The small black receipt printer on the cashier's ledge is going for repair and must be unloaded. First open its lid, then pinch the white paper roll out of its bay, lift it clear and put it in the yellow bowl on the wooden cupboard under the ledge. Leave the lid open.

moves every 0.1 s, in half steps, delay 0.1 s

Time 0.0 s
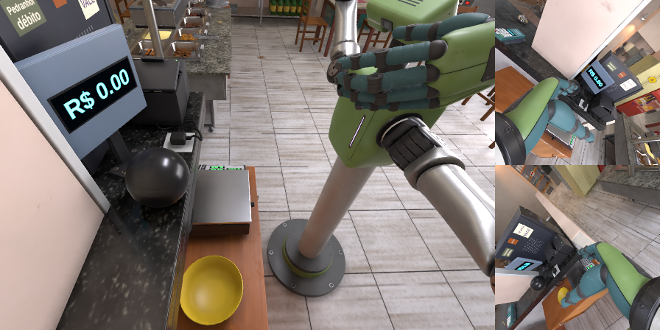C547 R534529454457534417429544555096t515488623i521606624m504606625r487607622l472604602e603553542 L540529326445532577577482562096t515512623i521394624m504394625r487393622l472396602e605587272

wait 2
Li501500500r500511501l500502501
Li502500500m501500500r500542494l502524507
Li502500500m502500500r502563467l506554496
Lr503551448l507561468
Ll505539455
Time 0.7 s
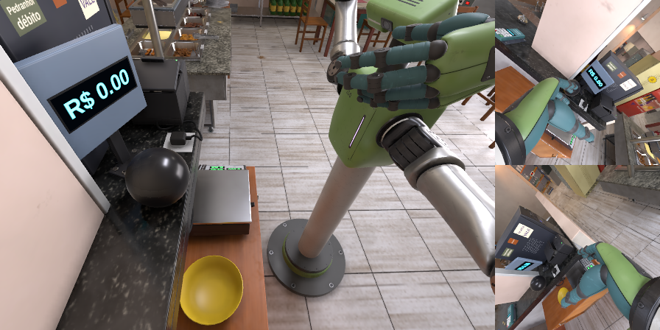C547 R534529454457534417429544555096t515488623i521606624m504606625r487607622l472604602e603553542 L540529326445532577577482562096t515512623i523395624m505394625r488450603l476437606e605587272

Ll501511465
Ll500500486
Lt500499500i499499499m499501500r500499495l501500495
Lt502490502i499490496m498514501
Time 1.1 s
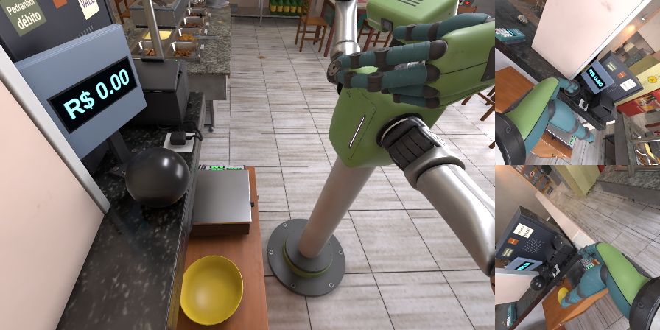C547 R534529454457534417429544555096t515488623i521606624m504606625r487607622l472604602e603553542 L540529326445532577577482562096t515512623i523394624m506394625r490461570l478462563e605587272

Li500492496m498515501
Lt502491501i501491496m498512502
Li501494497m499514499
Li501494497m500514498
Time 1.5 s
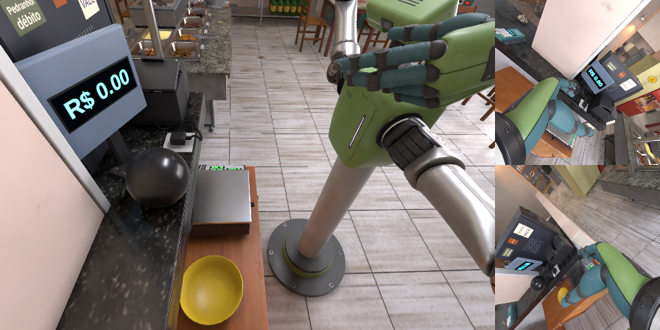C547 R534529454457534417429544555096t515488623i521606624m504606625r487607622l472604602e603553542 L540529326445532577577482562089t517501625i523387621m503409627r490460567l479462561e605587272

Li501494497m500514498
Li501495497m500514497
Li501495497m500513497
Li500495497m501513496
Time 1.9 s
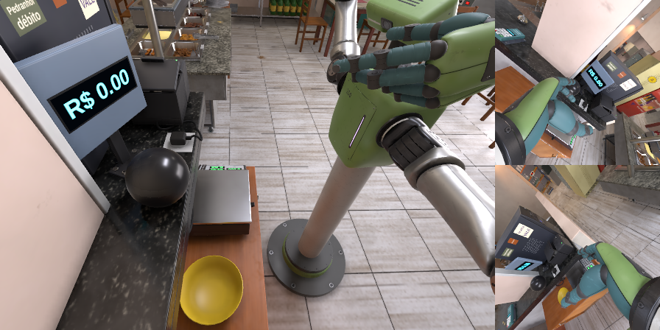C547 R534529454457534417429544555096t515488623i521606624m504606625r487607622l472604602e603553542 L540529326445532577577482562082t517501625i524380617m503428624r490460567l479462561e605587272

Li500495497m501512495
Li500495496m501512494
Li501495496m501512494
Li501495496m501511493
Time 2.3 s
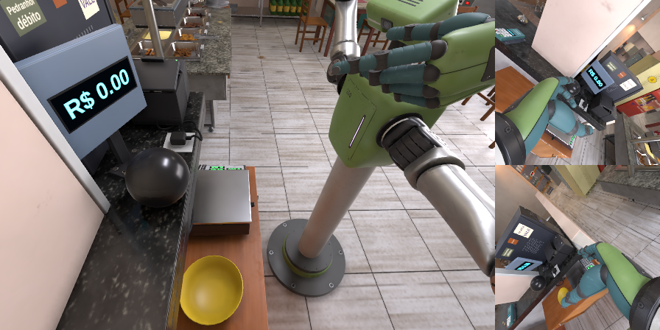C547 R534529454457534417429544555096t515488623i521606624m504606625r487607622l472604602e603553542 L540529326445532577577482562076t517501625i524375614m504444617r490460567l479462561e605587272

L496502505497500500500m500510493
L491508511494502501500i500495496m500509493
L482518524489504501500i500495496m500509495
L471528538482506501500i500495496m501507496
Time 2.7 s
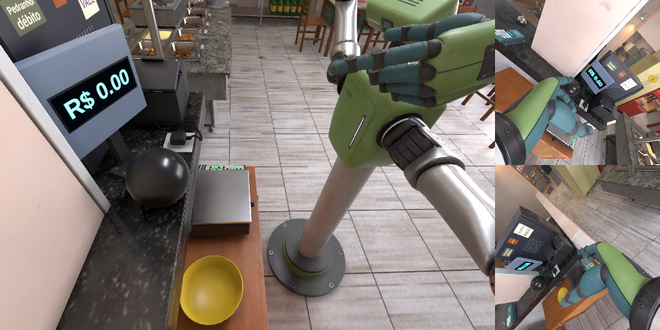C547 R534529454457534417429544555096t515488623i521606624m504606625r487607622l472604602e603553542 L539530328446534577577484561071t518500625i525373613m505457609r490460567l479462561e604587273

L460536552475508503500i501495496
L452544562469512504500i501495496
L452546566469512504500i501495496m500501499
L452546566469510504500i500495496
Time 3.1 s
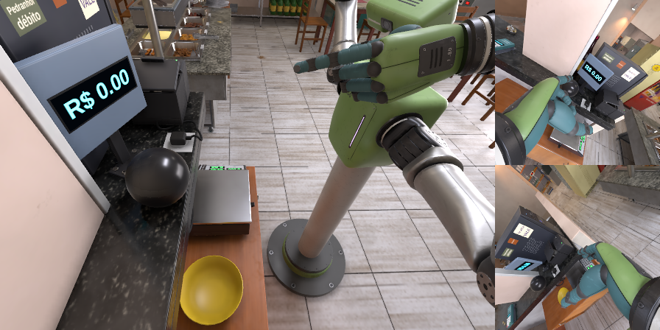C547 R534529454457534417429544555096t515488623i521606624m504606625r487607622l472604602e603553542 L530539339450548573582499557070t518500625i525368609m506462606r490460566l479462561e596586274

L450548568468512503500i500495496
L449548569466512504500i500495496e447484517
L449548567466510504500i500496496
L450548568468510503500i500498498
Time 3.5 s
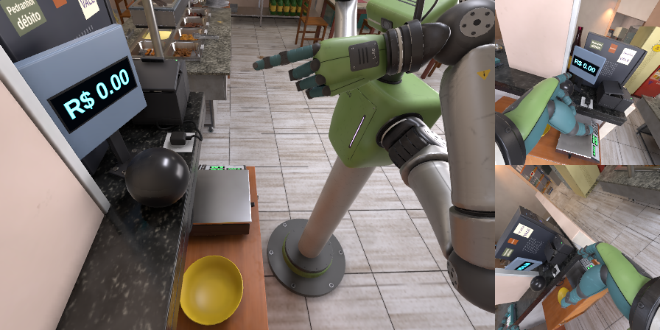C547 R534529454456535417429544555096t515488623i521606624m504606625r487607622l472604602e603553542 L520550354454563563586515548073t518500625i526362603m506463605r490460566l479462561e584583278

L449548569468512503500i500498498
L450548568468512506500
L452548569468512506500
L452548569469510504500e440484542
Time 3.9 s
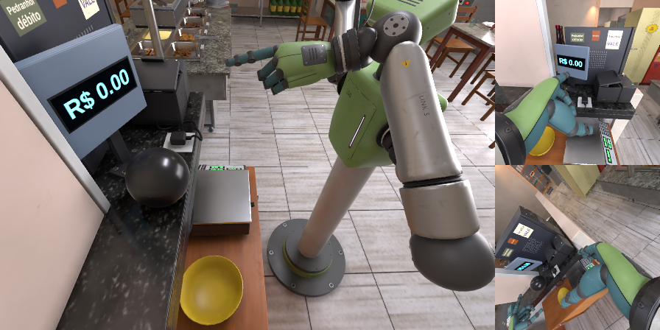C547 R534529454456535417429544555096t515488623i521606624m504606625r487607622l472604602e603553542 L509562369457576549589528535074t518500625i526360601m506463605r490460566l479462561e570580286

L449548569468510503500e440482545
L450548568466512504500
L452548569468512506500
L452550569469510504500
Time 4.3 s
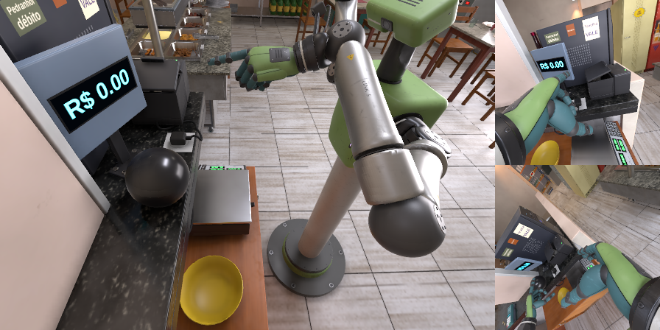C547 R534529454456535417429544555096t515488623i521606624m504606625r487607622l472604602e603553542 L498573384458585532591538518074t518500625i526360601m506463605r490460566l479462561e556577297

L452550569469510504500
L451550571466512504500e451488563
L456546564469510504500
L461538554475508503500
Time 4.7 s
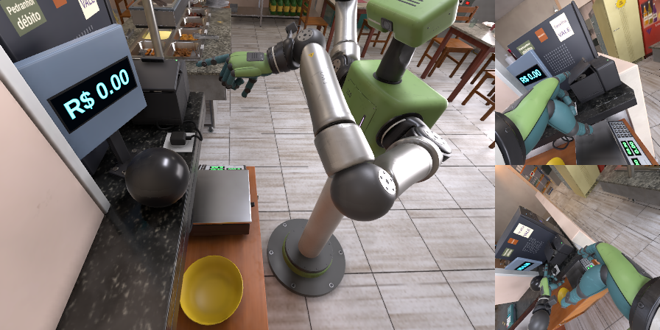C547 R534529454456535417429544555096t515488623i521606624m504606625r487607622l472604602e603553542 L488584398458589514590543500074t518500625i526360601m506463605r490460566l479462561e545575311

L471530541480508503500
L481520528488506503500
L490510513
hold
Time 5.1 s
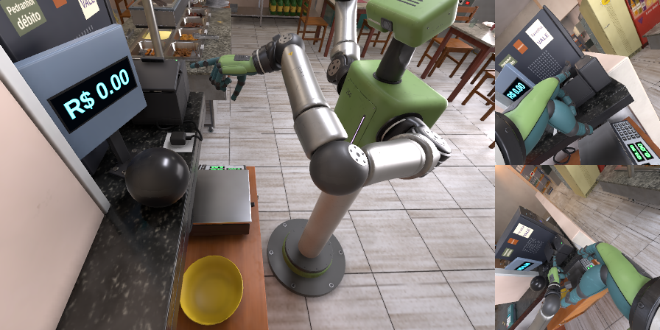C547 R534529454457534417429544555096t515488623i521606624m504606625r487607622l472604602e603553542 L482590406456590505589544491074t518500625i526360601m506463605r490460566l479462561e541575318

L500500500500500500500
hold
hold
L493504500
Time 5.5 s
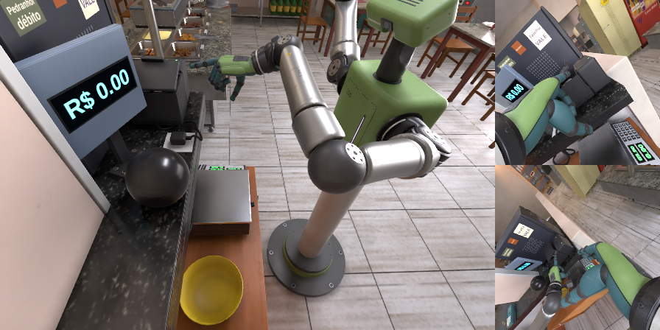C547 R534529454457534417429544555096t515488623i521606624m504606625r487607622l472604602e603553542 L482590406456590505589544490074t518500625i526360601m506463605r490460566l479462561e541575318

L484510501
L474514501
L466516499
L464514498e495506506
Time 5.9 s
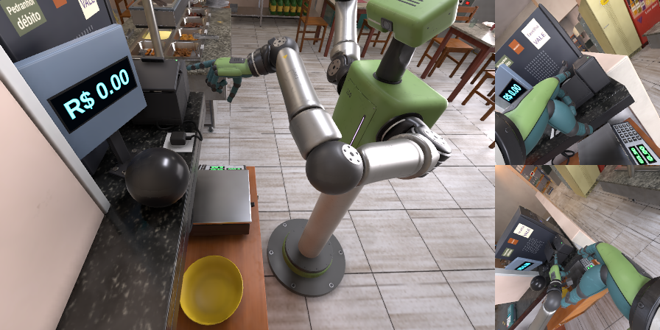C547 R534529454457534417429544555096t515488623i521606624m504606625r487607622l472604602e603553542 L478592406456590505589544490074t518500625i526360601m506463605r490460566l479462561e540578319

L464506498
L467498497
L467494497
L473478492498498499500
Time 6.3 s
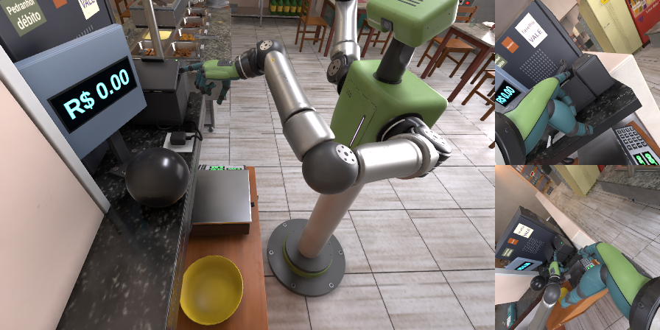C547 R534529454457534417429544555096t515488623i521606624m504606625r487607622l472604602e603553542 L470594406456590505589544490074t518500625i526360602m506463605r490460566l479462561e539578320

L485454483i501497497
L495442474496496499500i501496495
L501444466494494498500
L503450460494492495500i499496495e519464492
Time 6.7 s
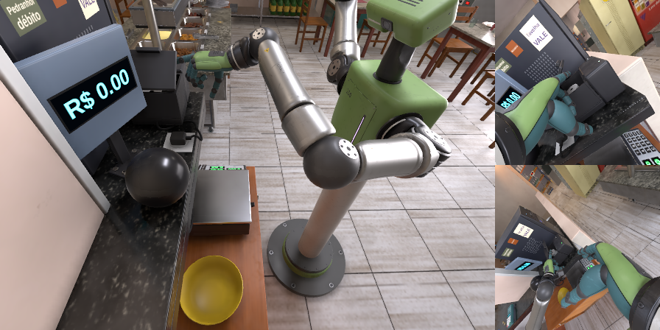C547 R534529454457534417429544555096t515488623i521606624m504606625r487607622l472604602e603553542 L467584402457590501590542491075t518500625i527359600m506463605r490460566l479462561e540573321

L505456451494492495500
L506466446492492497500i498496495
L506474446492492497500i498496495
L504484455494492495500i498496495
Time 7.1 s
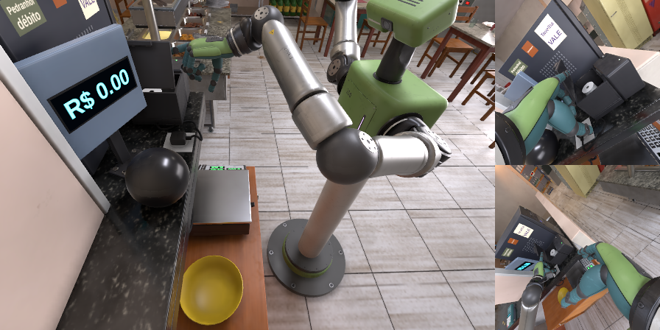C547 R534529454457534417429544555096t515488623i521606624m504606625r487607622l472604602e603553542 L468576391460592494592539494076t518500625i526357598m506463605r490460566l479462561e545568317

L504492468
L502498481498496499500i499498497
Li499498497
Li499498497
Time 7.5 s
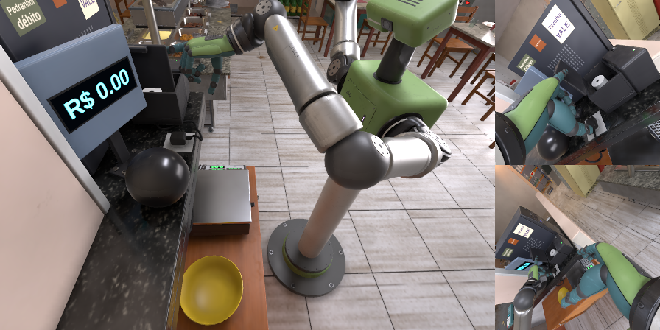C547 R534529454457534417429544555096t515488623i521606624m504606625r487607622l472604602e603553542 L469574384462592490593537497077t518500625i525354594m506463605r490460566l479462561e546568315

Li499497496
L500500500t497501500i500500499m500497503l500499498
L501498506498500499500t497496500i500529526m500460519
L501496516t498496500i500553534m501451520
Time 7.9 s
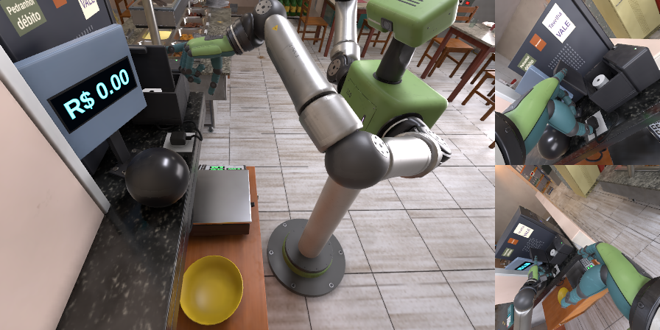C547 R534529454457534417429544555096t515488623i521606624m504606625r487607622l472604602e603553542 L469574384463592490593537497079t516501625i524354593m505460607r490460566l479462560e546567316

L503490532495500496500t500497500i500553527
L505484549494500495500t500496500i500533509
L494480566489500494500i500504501e484466571
L477482573486500492500t500492500i500496500m500501499r500500499l500500499e481464591
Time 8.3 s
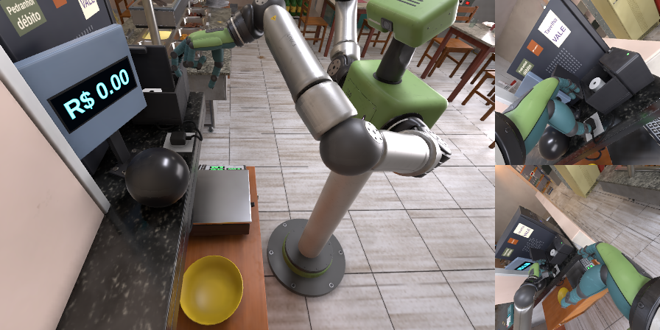C547 R534529454457534417429544555096t515488623i521606624m504606625r487607622l472604602e603553542 L470571393465593487594534495069t515496625i524410626m507414626r490460566l479461559e543563326

L449490557486500492500t500499500i500503500m500499500r499500500l500499500
L421502525489500494500i500503500r499500500
L407510499494500495500i500503499r500500501l500500501
L405514490492500497500i500503500
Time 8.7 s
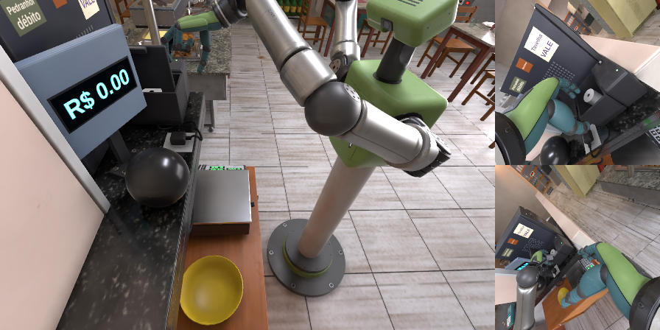C547 R534529454456535417429544555096t515488623i521606624m504606625r487607622l472604602e603553542 L457570402471593478596528492067t515493625i524409626m507413626r489460566l479460559e538561344

L412514490492500497500t500496500i500501500m500503500r500500499l500500499
L425512493494500498500t500490499i499503500m500505499r500500497l500500497
L445508493t501486499i499505500m500507499l501500497
L462506494497500500500t500504500i500502500m500497500r500500501l500500501
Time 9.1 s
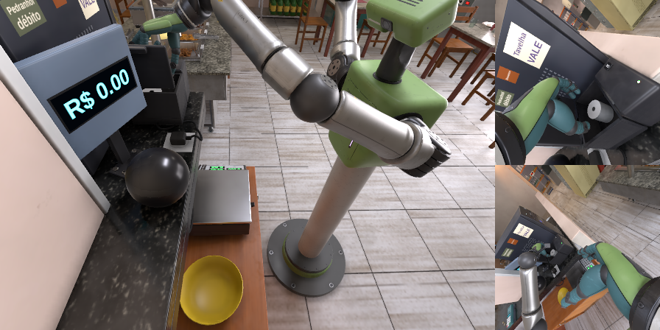C547 R534529454456535417429544555096t515488623i521606624m504606625r487607622l472604602e603553542 L440573401474593473597524491058t515487624i523412625m507416625r490460564l478461558e535565358

L481502495
Ll500500502
L498500499i500499500
hold
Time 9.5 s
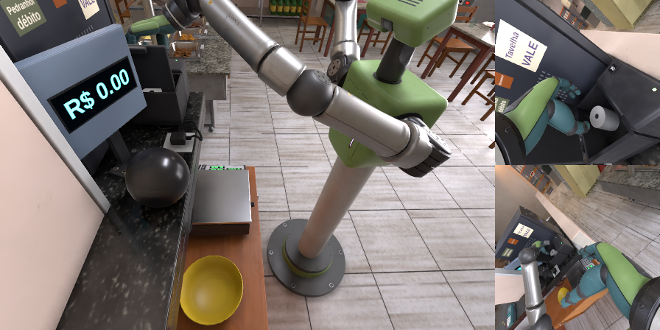C547 R534529454457534417429544555096t515488623i521606624m504606625r487607622l472604602e603553542 L436573400474593473597524491065t515493625i524413626m507413625r490460566l478461559e535565361

hold
L500506500
L500514497
L498526496500502500500e497506480
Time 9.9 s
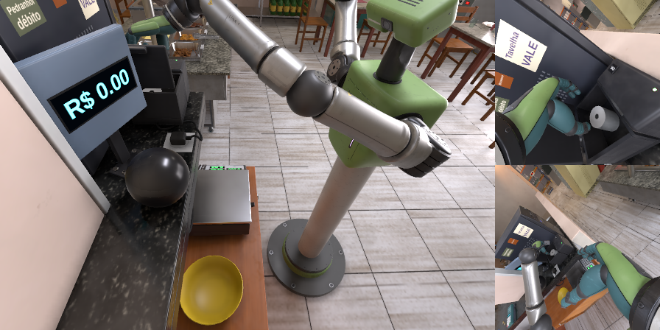C547 R534529454457534417429544555096t515488623i521606624m504606625r487607622l472604602e603553542 L436574400474592472596525491066t515493625i524413626m507413625r490460566l478461559e534566360

L498538496501502498500
L501544496
L501544496
L500538497
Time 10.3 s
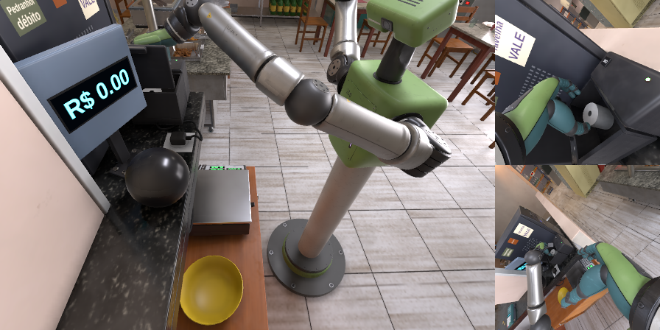C547 R534529454457534417429544555096t515488623i521606624m504606625r487607622l472604602e603553542 L436582399474593473597524490066t515493625i524413626m507413625r490460566l478461559e533569354

L500534497
L500530497498502499500
L498530496
L496536495m500502500
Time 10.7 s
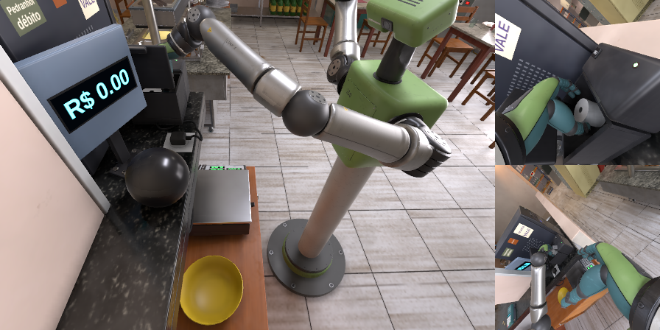C547 R535529454457534417429544555096t515488623i521606624m504606625r487607622l472604602e603553542 L436588399473592473596525489066t515493625i524413626m506412625r490460566l478461559e532572351

L494534495501498496500
L498516496
Lm500495501
Lm500495501
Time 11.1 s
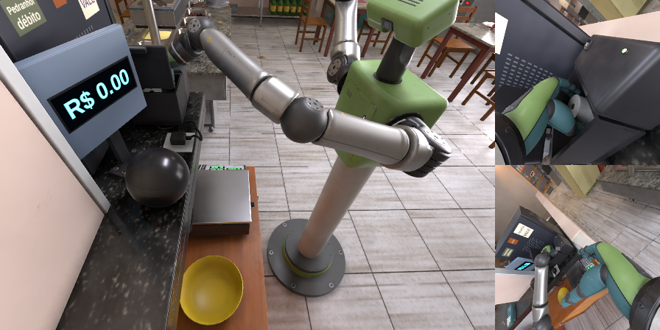C547 R535529454457534417429544555096t515488623i521606624m504606625r487607622l472604602e603553542 L436593398474593473596524490064t515493625i524413626m506416625r490460566l478461559e531574350

Lm500494501
Lm500498500
Lt500496500i500504500m500504500
Lm500505500
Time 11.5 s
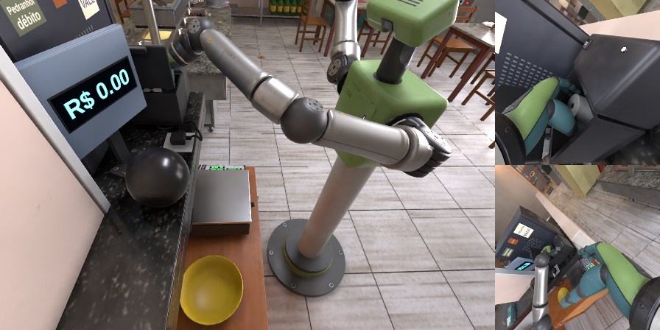C547 R535529454457534417429544555096t515488623i521606624m504606625r487607622l472604602e603553542 L436593398474593473597524490064t515493625i524413626m506416626r490460566l478461559e531574350

Lt500496500i500504500m500505500
Lt500496500i500504500m500505500
Lt500496500i500505500m500506500
Lt500496500i500505500m500506500
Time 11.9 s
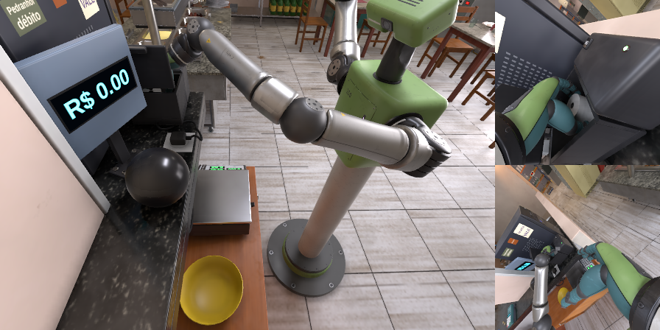C547 R534529454457534417429544555096t515488623i521606624m504606625r487607622l472604602e603553542 L436593398475593473597523490054t515489625i523419626m506422626r490460566l478461559e531574350

Lt500501500i500505500m500501500
Li500505500m500500499
Li500505500
Lt500495500i500501500m500504499
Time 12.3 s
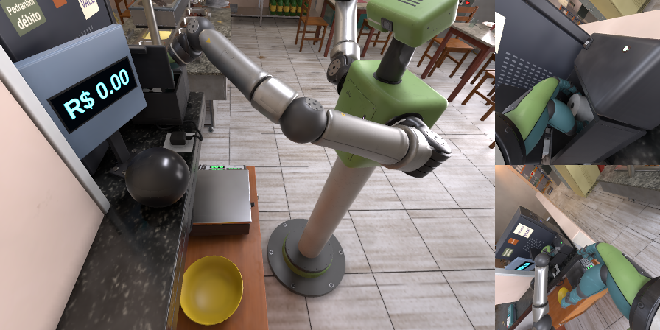C547 R534529454457534417429544555096t515488623i521606624m504606625r487607622l472604602e603553542 L436593398475593473597523490051t515490625i524424626m506424625r490460566l478461559e531574350

Lt501487499i500503499m500507499r500500498l501500498
Lt501481498i499506499m500509498r500500497
Lt501481498i499508499l501500497
Lt501481497i499510498m500510497r500500497
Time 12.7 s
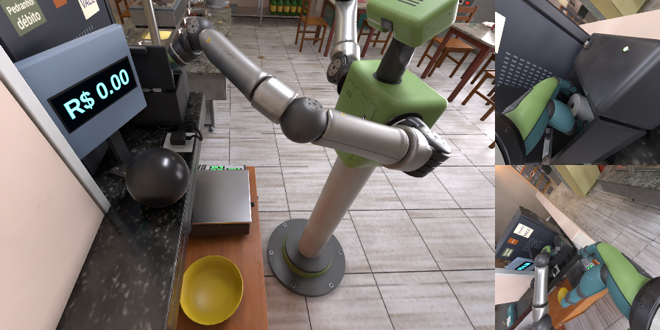C547 R534529454457534417429544555096t515488623i521606624m504606625r487607622l472604602e603553542 L436593398475593473597523490048t515488625i524424625m506425625r490460564l479461558e531574350

Lm500511497r500500497l501500497
hold
Lt501481497i499509499m500510498r500500497l500500498
Li499508499l500500498
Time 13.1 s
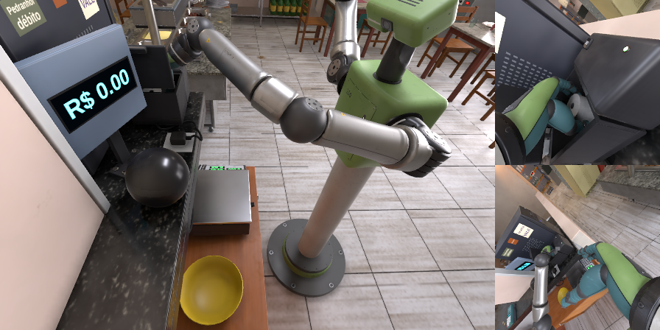C547 R534529454457534417429544555096t515488623i521606624m504606625r487607622l472604602e603553542 L436593398475593473597523490047t515488624i524425625m506426625r490460561l479461555e531574350

hold
Lr500499497l500499498
L500494500
L499484502
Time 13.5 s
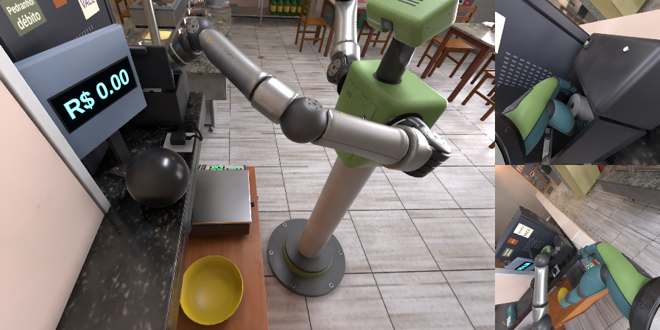C547 R534529454457534417429544555096t515488623i521606624m504606625r487607622l472604602e603553542 L436593398475593473597523490047t515488624i524425625m506426625r490460558l479460552e531574350

L500468503
L502454504r500499499l500499499e508474519
L504440505500500503500e511466519
L508432506500500507500
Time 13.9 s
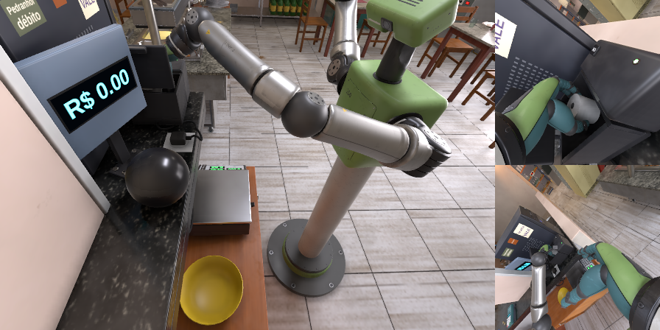C547 R534529454457534417429544555096t515488623i521606624m504606625r487607622l472604602e603553542 L436585398475593473597524490047t515488624i524425625m506426625r490459556l478459551e533569354

L514436511499500514500r499498499l500499500
L519442512500500520500
L518456509499500517500
L514472505499500512500
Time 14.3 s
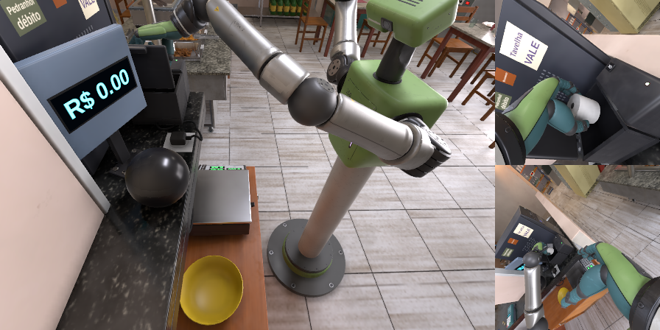C547 R534529454457534417429544555096t515488623i521606624m504606625r487607622l472604602e603553542 L439572401464589473593534490047t515488624i524425625m506426625r490457556l478458551e535564352

L508486503500500507500
hold
hold
L500500500
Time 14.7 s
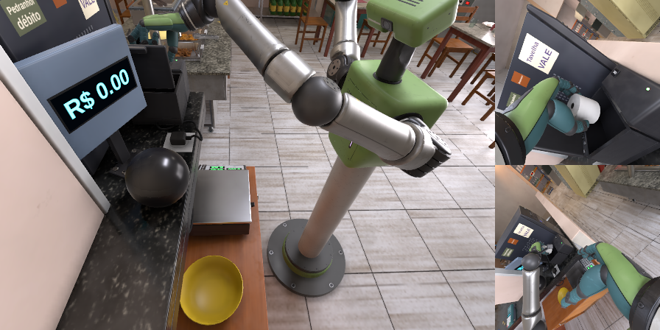C547 R534529454457534417429544555096t515488623i521606624m504606625r487607622l472604602e603553542 L440569401460588472592538490047t515488624i524425625m506426625r490457556l478458551e536563351

L510500497
L523500493
L547498485e514488453
L567496481e520482437
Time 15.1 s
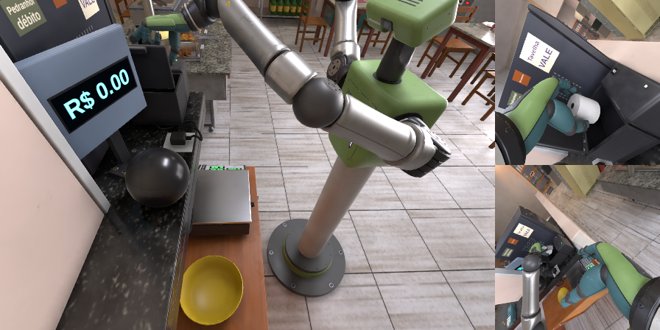C547 R534529454457534417429544555096t515488623i521606624m504606625r487607622l472604602e603553542 L443569400460588472592538490047t515488624i524425625m506426625r490457556l478458551e537562345

L587496476e526484430
L599498473e529488426
L602504465e533492424
L599512460e534496426
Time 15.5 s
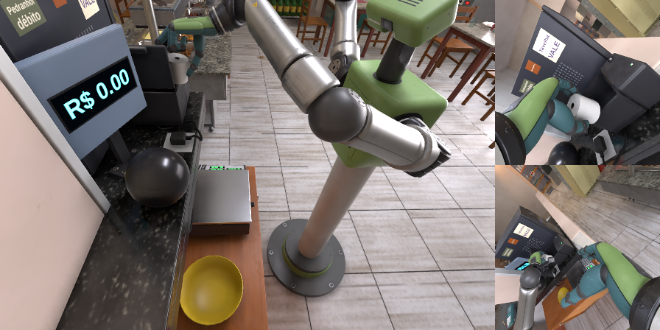C547 R534529454457534417429544555096t515488623i521606624m504606625r487607622l472604602e603553542 L463569394460587473591539490047t515488624i524425625m506426625r490457556l478458551e543560328

L588528451501500496500e534506426
L577544443499498494500
L560558435499498494500
L545568431500498493500
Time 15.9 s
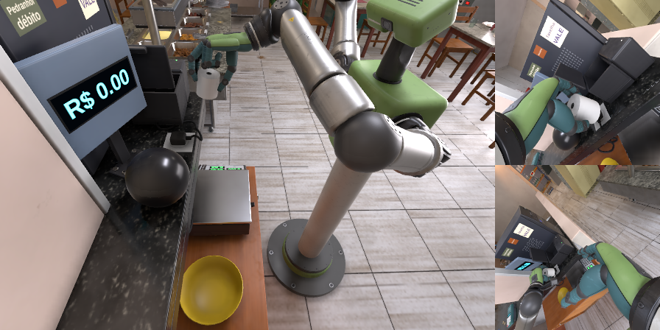C547 R534529454457534417429544555096t515488623i521606624m504606625r487607622l472604602e603553542 L481576383461588472592538490047t515488624i524425625m506426625r490457556l478458551e551563312

L534574430500498493500
L526576430499498494500e538544434
L524578430501498496500e543544437
L524578430502498494500e545548439
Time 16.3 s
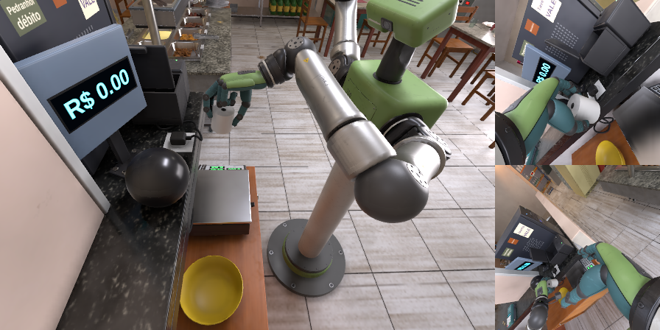C547 R534529454457534417429544555096t515488623i521606624m504606625r487607622l472604602e603553542 L488592367465589472593534491047t515488624i524425625m506426625r490457556l478458551e559574296

L522578431499498494500e548550444
L521580430499498494500e553550447
L516578429499498494500e556550450
L512578429501496496500e559548457
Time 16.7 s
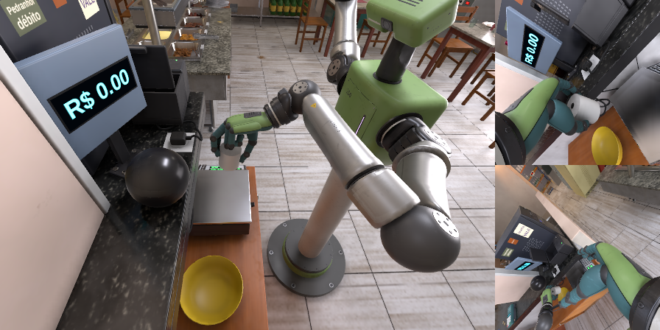C547 R534529454457534417429544555096t515488623i521606624m504606625r487607622l472604602e603553542 L493610351468591472595531493047t515488624i524425625m506426625r490457556l478458551e570585284

L506578429501498496500e558546461
L501580430501498496500e558544467
L494580430500498497500e554540473
L488580427500498497500e549536479
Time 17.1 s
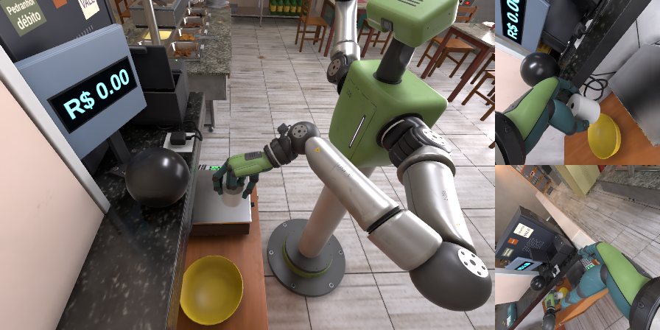C547 R534529454457534417429544555096t515488623i521606624m504606625r487607622l472604602e603553542 L494628336472592472596528495047t515488624i524425625m506426625r490457556l478458551e583595277

L482578428e541532483
L477576432500500497500e531526489
L471576432500498497500
L468574433
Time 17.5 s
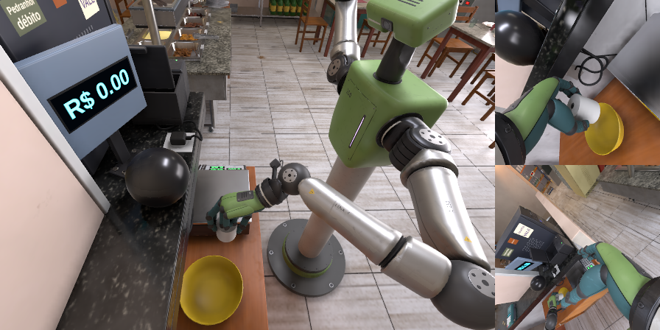C547 R534529454457534417429544555096t515488623i521606624m504606625r487607622l472604602e603553542 L490645320474592471597526495047t515488624i524425625m506426625r490457556l478458551e589601274

L467576432501500498500
L467572434501500498500
L469564441
L475554451498500499500
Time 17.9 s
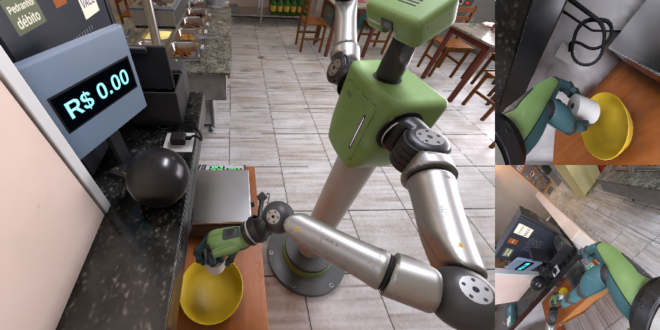C547 R534529454457534417429544555096t515488623i521606624m504606625r487607622l472604602e603553542 L482662305476593472597524496047t515488624i524425625m506426625r490457556l478458551e590606274

L484540465
L490522480e493500502
L495508491
hold
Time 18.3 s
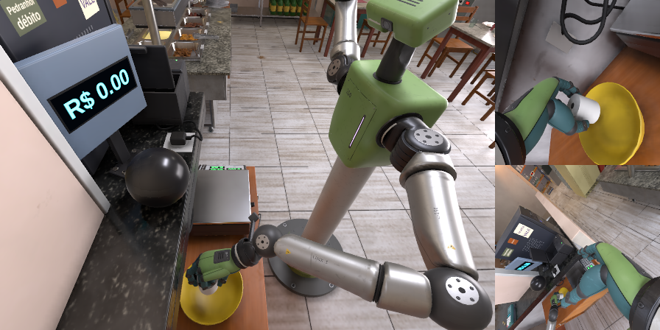C547 R534529454457534417429544555096t515488623i521606624m504606625r487607622l472604602e603553542 L479669299476593471597524496047t515488624i524425625m506426625r490457556l478458551e588606275

hold
hold
hold
L502510501
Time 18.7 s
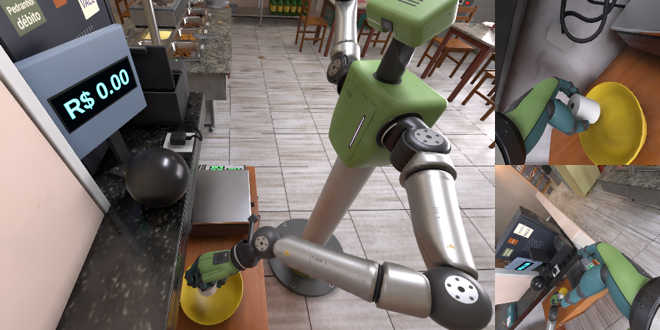C547 R534529454457534417429544555096t515488623i521606624m504606625r487607622l472604602e603553542 L479669299476593471597524496047t515488624i524425625m506426625r490457556l478458551e588606275

L503522502
L503538502
L503552502t502481498m500511497
L505560504
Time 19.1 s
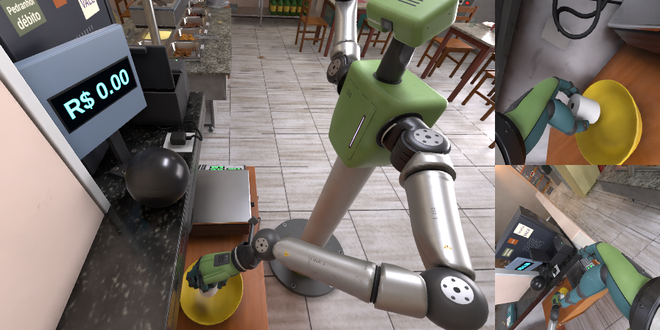C547 R534529454457534417429544555096t515488623i521606624m504606625r487607622l472604602e603553542 L479676299476593471597524496047t515488624i524425625m506426625r490457556l478458551e587610275

L505556504
L503544502
L502534501
L502524501
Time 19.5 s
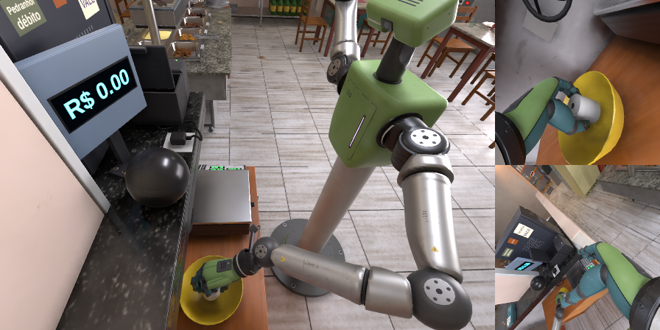C547 R534529454457534417429544555096t515488623i521606624m504606625r487607622l472604602e603553542 L480687299476593471597524496047t516488625i524425625m506426625r490457556l478458551e586614276

L502516501
L500510500
hold
hold
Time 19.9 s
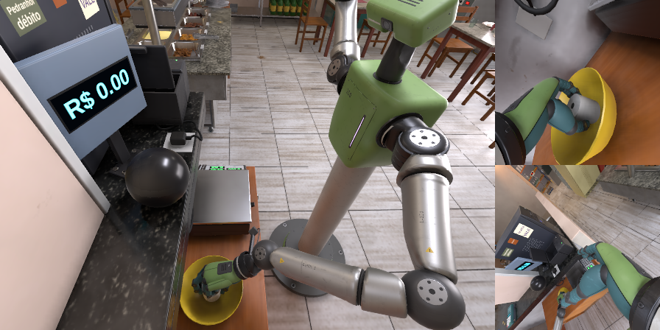C547 R535529454457534417429544555096t515488623i521606624m504606625r487607622l472604602e603553542 L480690300476593471597524496047t516488625i524425625m506426625r490457556l478458551e585615277

hold
Lt500490499i500504499m500505498
Lt500501500i500501500m500501500
Li500499500m500499500
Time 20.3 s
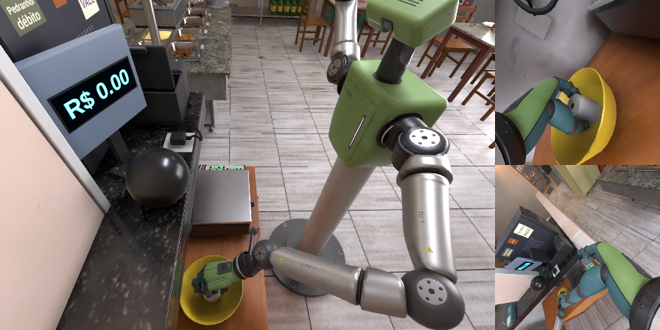C547 R534529454457534417429544555096t515488623i521606624m504606625r487607622l472604602e603553542 L480690300476593471597524496048t516488624i524425625m506426625r490457556l478458551e585615277

Lt500501500i500498500m500499500
L501502498t500501500i500498500m500498500
Lt500502500i500497500m500497500
Lt500507500i500491500m500489500r500502504l501502502
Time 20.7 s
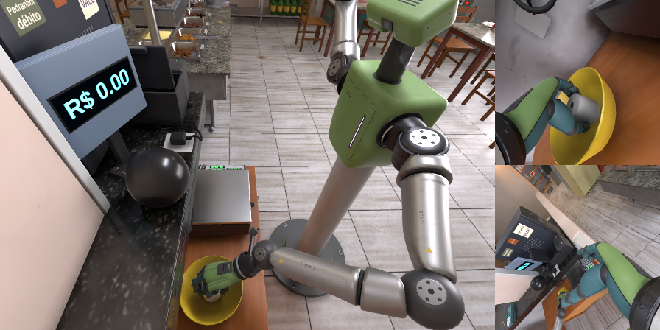C547 R534529454457534417429544555096t515488623i521606624m504606625r487607622l472604602e603553542 L480690300476593471597524496053t515490625i524423625m507423625r490457556l478458551e585615277

Lt500511500i500486500m500484500r500501504l500501503
Lt500512500i500484500m500484500r500502507l501502506
Lt500507500r500500504l500501503
Lt500502500r500500503
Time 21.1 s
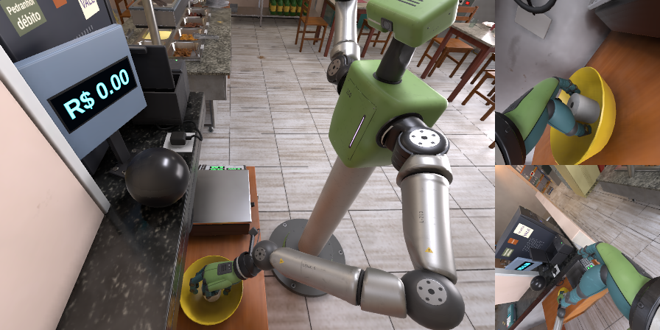C547 R534529454457534417429544555096t515488623i521606624m504606625r487607622l472604602e603553542 L480690300476593471597524496081t515502625i524406626m507407626r490459561l478460555e585615277

Lr500500502l500500502
Lr500500502
Lr500500502
Ll501500502
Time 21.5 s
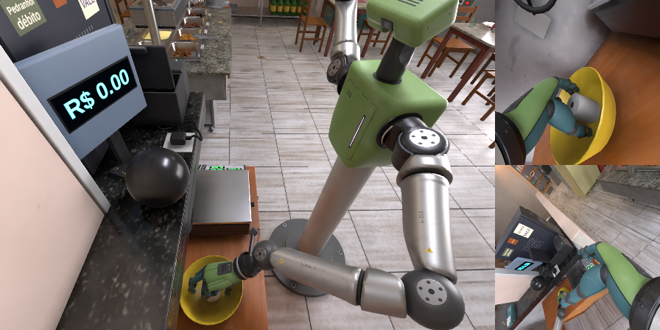C547 R534529454457534417429544555096t515488623i521606624m504606625r487607622l472604602e603553542 L480690300476593471597524496084t515503625i524404626m507404626r490459564l478460558e585615277

Lr500501501
L500496500e498492499
L500486500r500501501e500488497
L500472500e505486496
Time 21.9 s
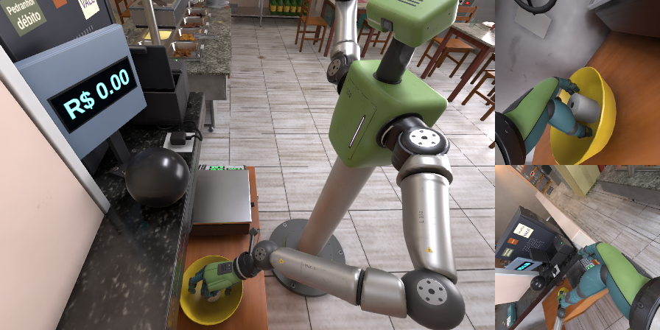C547 R534529454457534417429544555096t515488623i521606624m504606625r487607622l472604602e603553542 L480689300476593471597524496084t515503625i524404626m507404626r490460566l479460559e585614276

L502456501e509480495
L508444503
L518436509
L535434517
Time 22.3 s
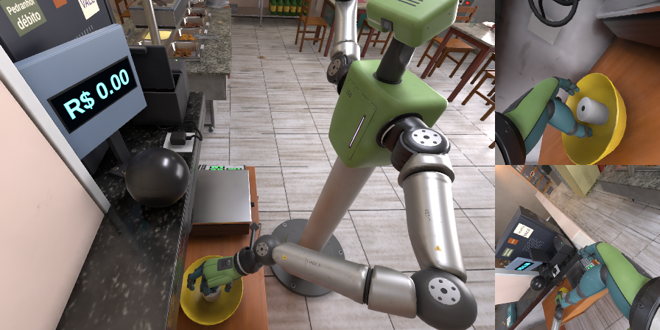C547 R534529454457534417429544555096t515488623i521606624m504606625r487607622l472604602e603553542 L482679300476593471597524496084t515503625i524404626m507404626r490460566l479460559e589609275

L553442526
L559450528
L552458525
L538468519
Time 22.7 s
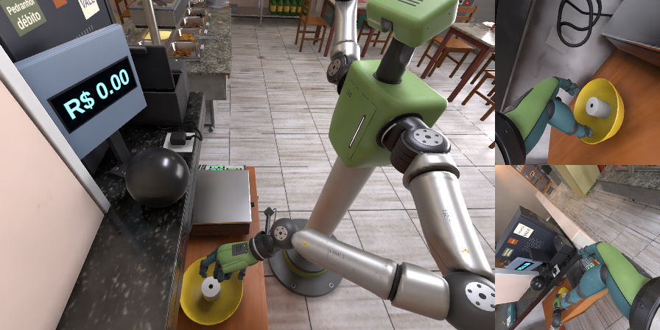C547 R534529454457534417429544555096t515488623i521606624m504606625r487607622l472604602e603553542 L493667305476593471597524496084t515503625i524404626m507404626r490460566l479460559e599606272

L525480514
L514490508
hold
hold
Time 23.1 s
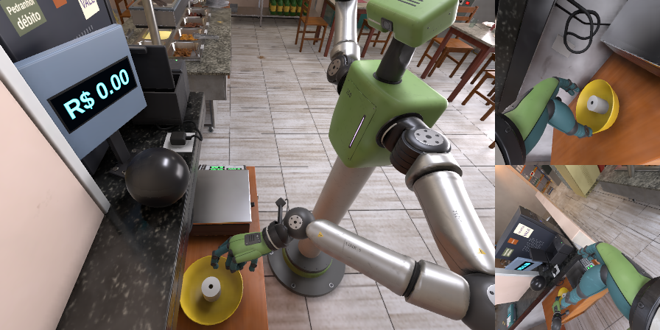C547 R534529454457534417429544555096t515488623i521606624m504606625r487607622l472604602e603553542 L498663308476593471597524496084t515503625i524404626m507404626r490460566l479460559e602605272

hold
hold
hold
hold
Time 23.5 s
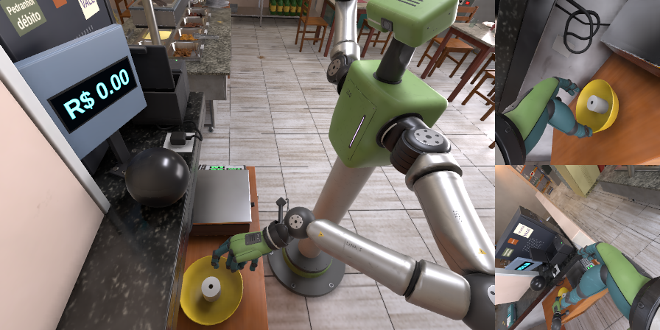C547 R534529454457534417429544555096t515488623i521606624m504606625r487607622l472604602e603553542 L498663308476593471597524496084t515503625i524404626m507404626r490460566l479460559e602605272

hold
hold
hold
hold
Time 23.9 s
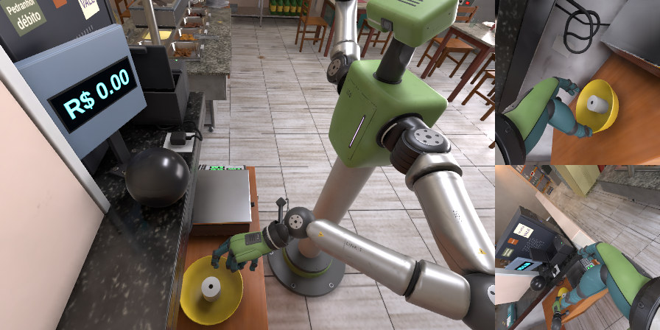C547 R534529454457534417429544555096t515488623i521606624m504606625r487607622l472604602e603553542 L498663308476593471597524496084t515503625i524404626m507404626r490460566l479460559e602605272

hold
hold
hold
hold
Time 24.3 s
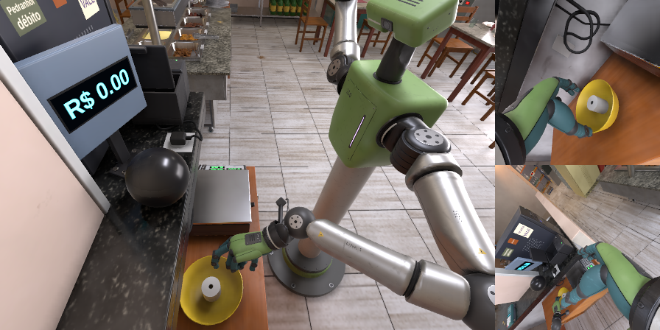C547 R534529454457534417429544555096t515488623i521606624m504606625r487607622l472604602e603553542 L498663308476593471597524496084t515503625i524404626m507404626r490460566l479460559e602605272

hold
hold
hold
hold
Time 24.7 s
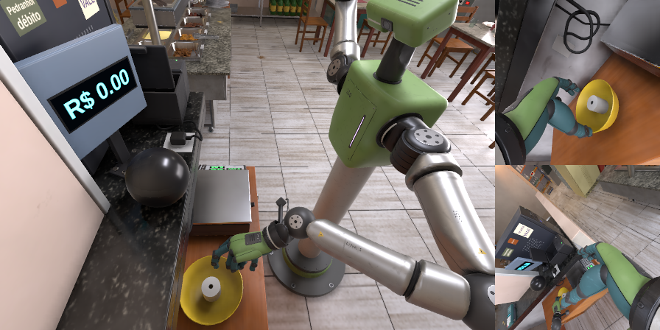C547 R534529454457534417429544555096t515488623i521606624m504606625r487607622l472604602e603553542 L498663308476593471597524496084t515503625i524404626m507404626r490460566l479460559e602605272

done
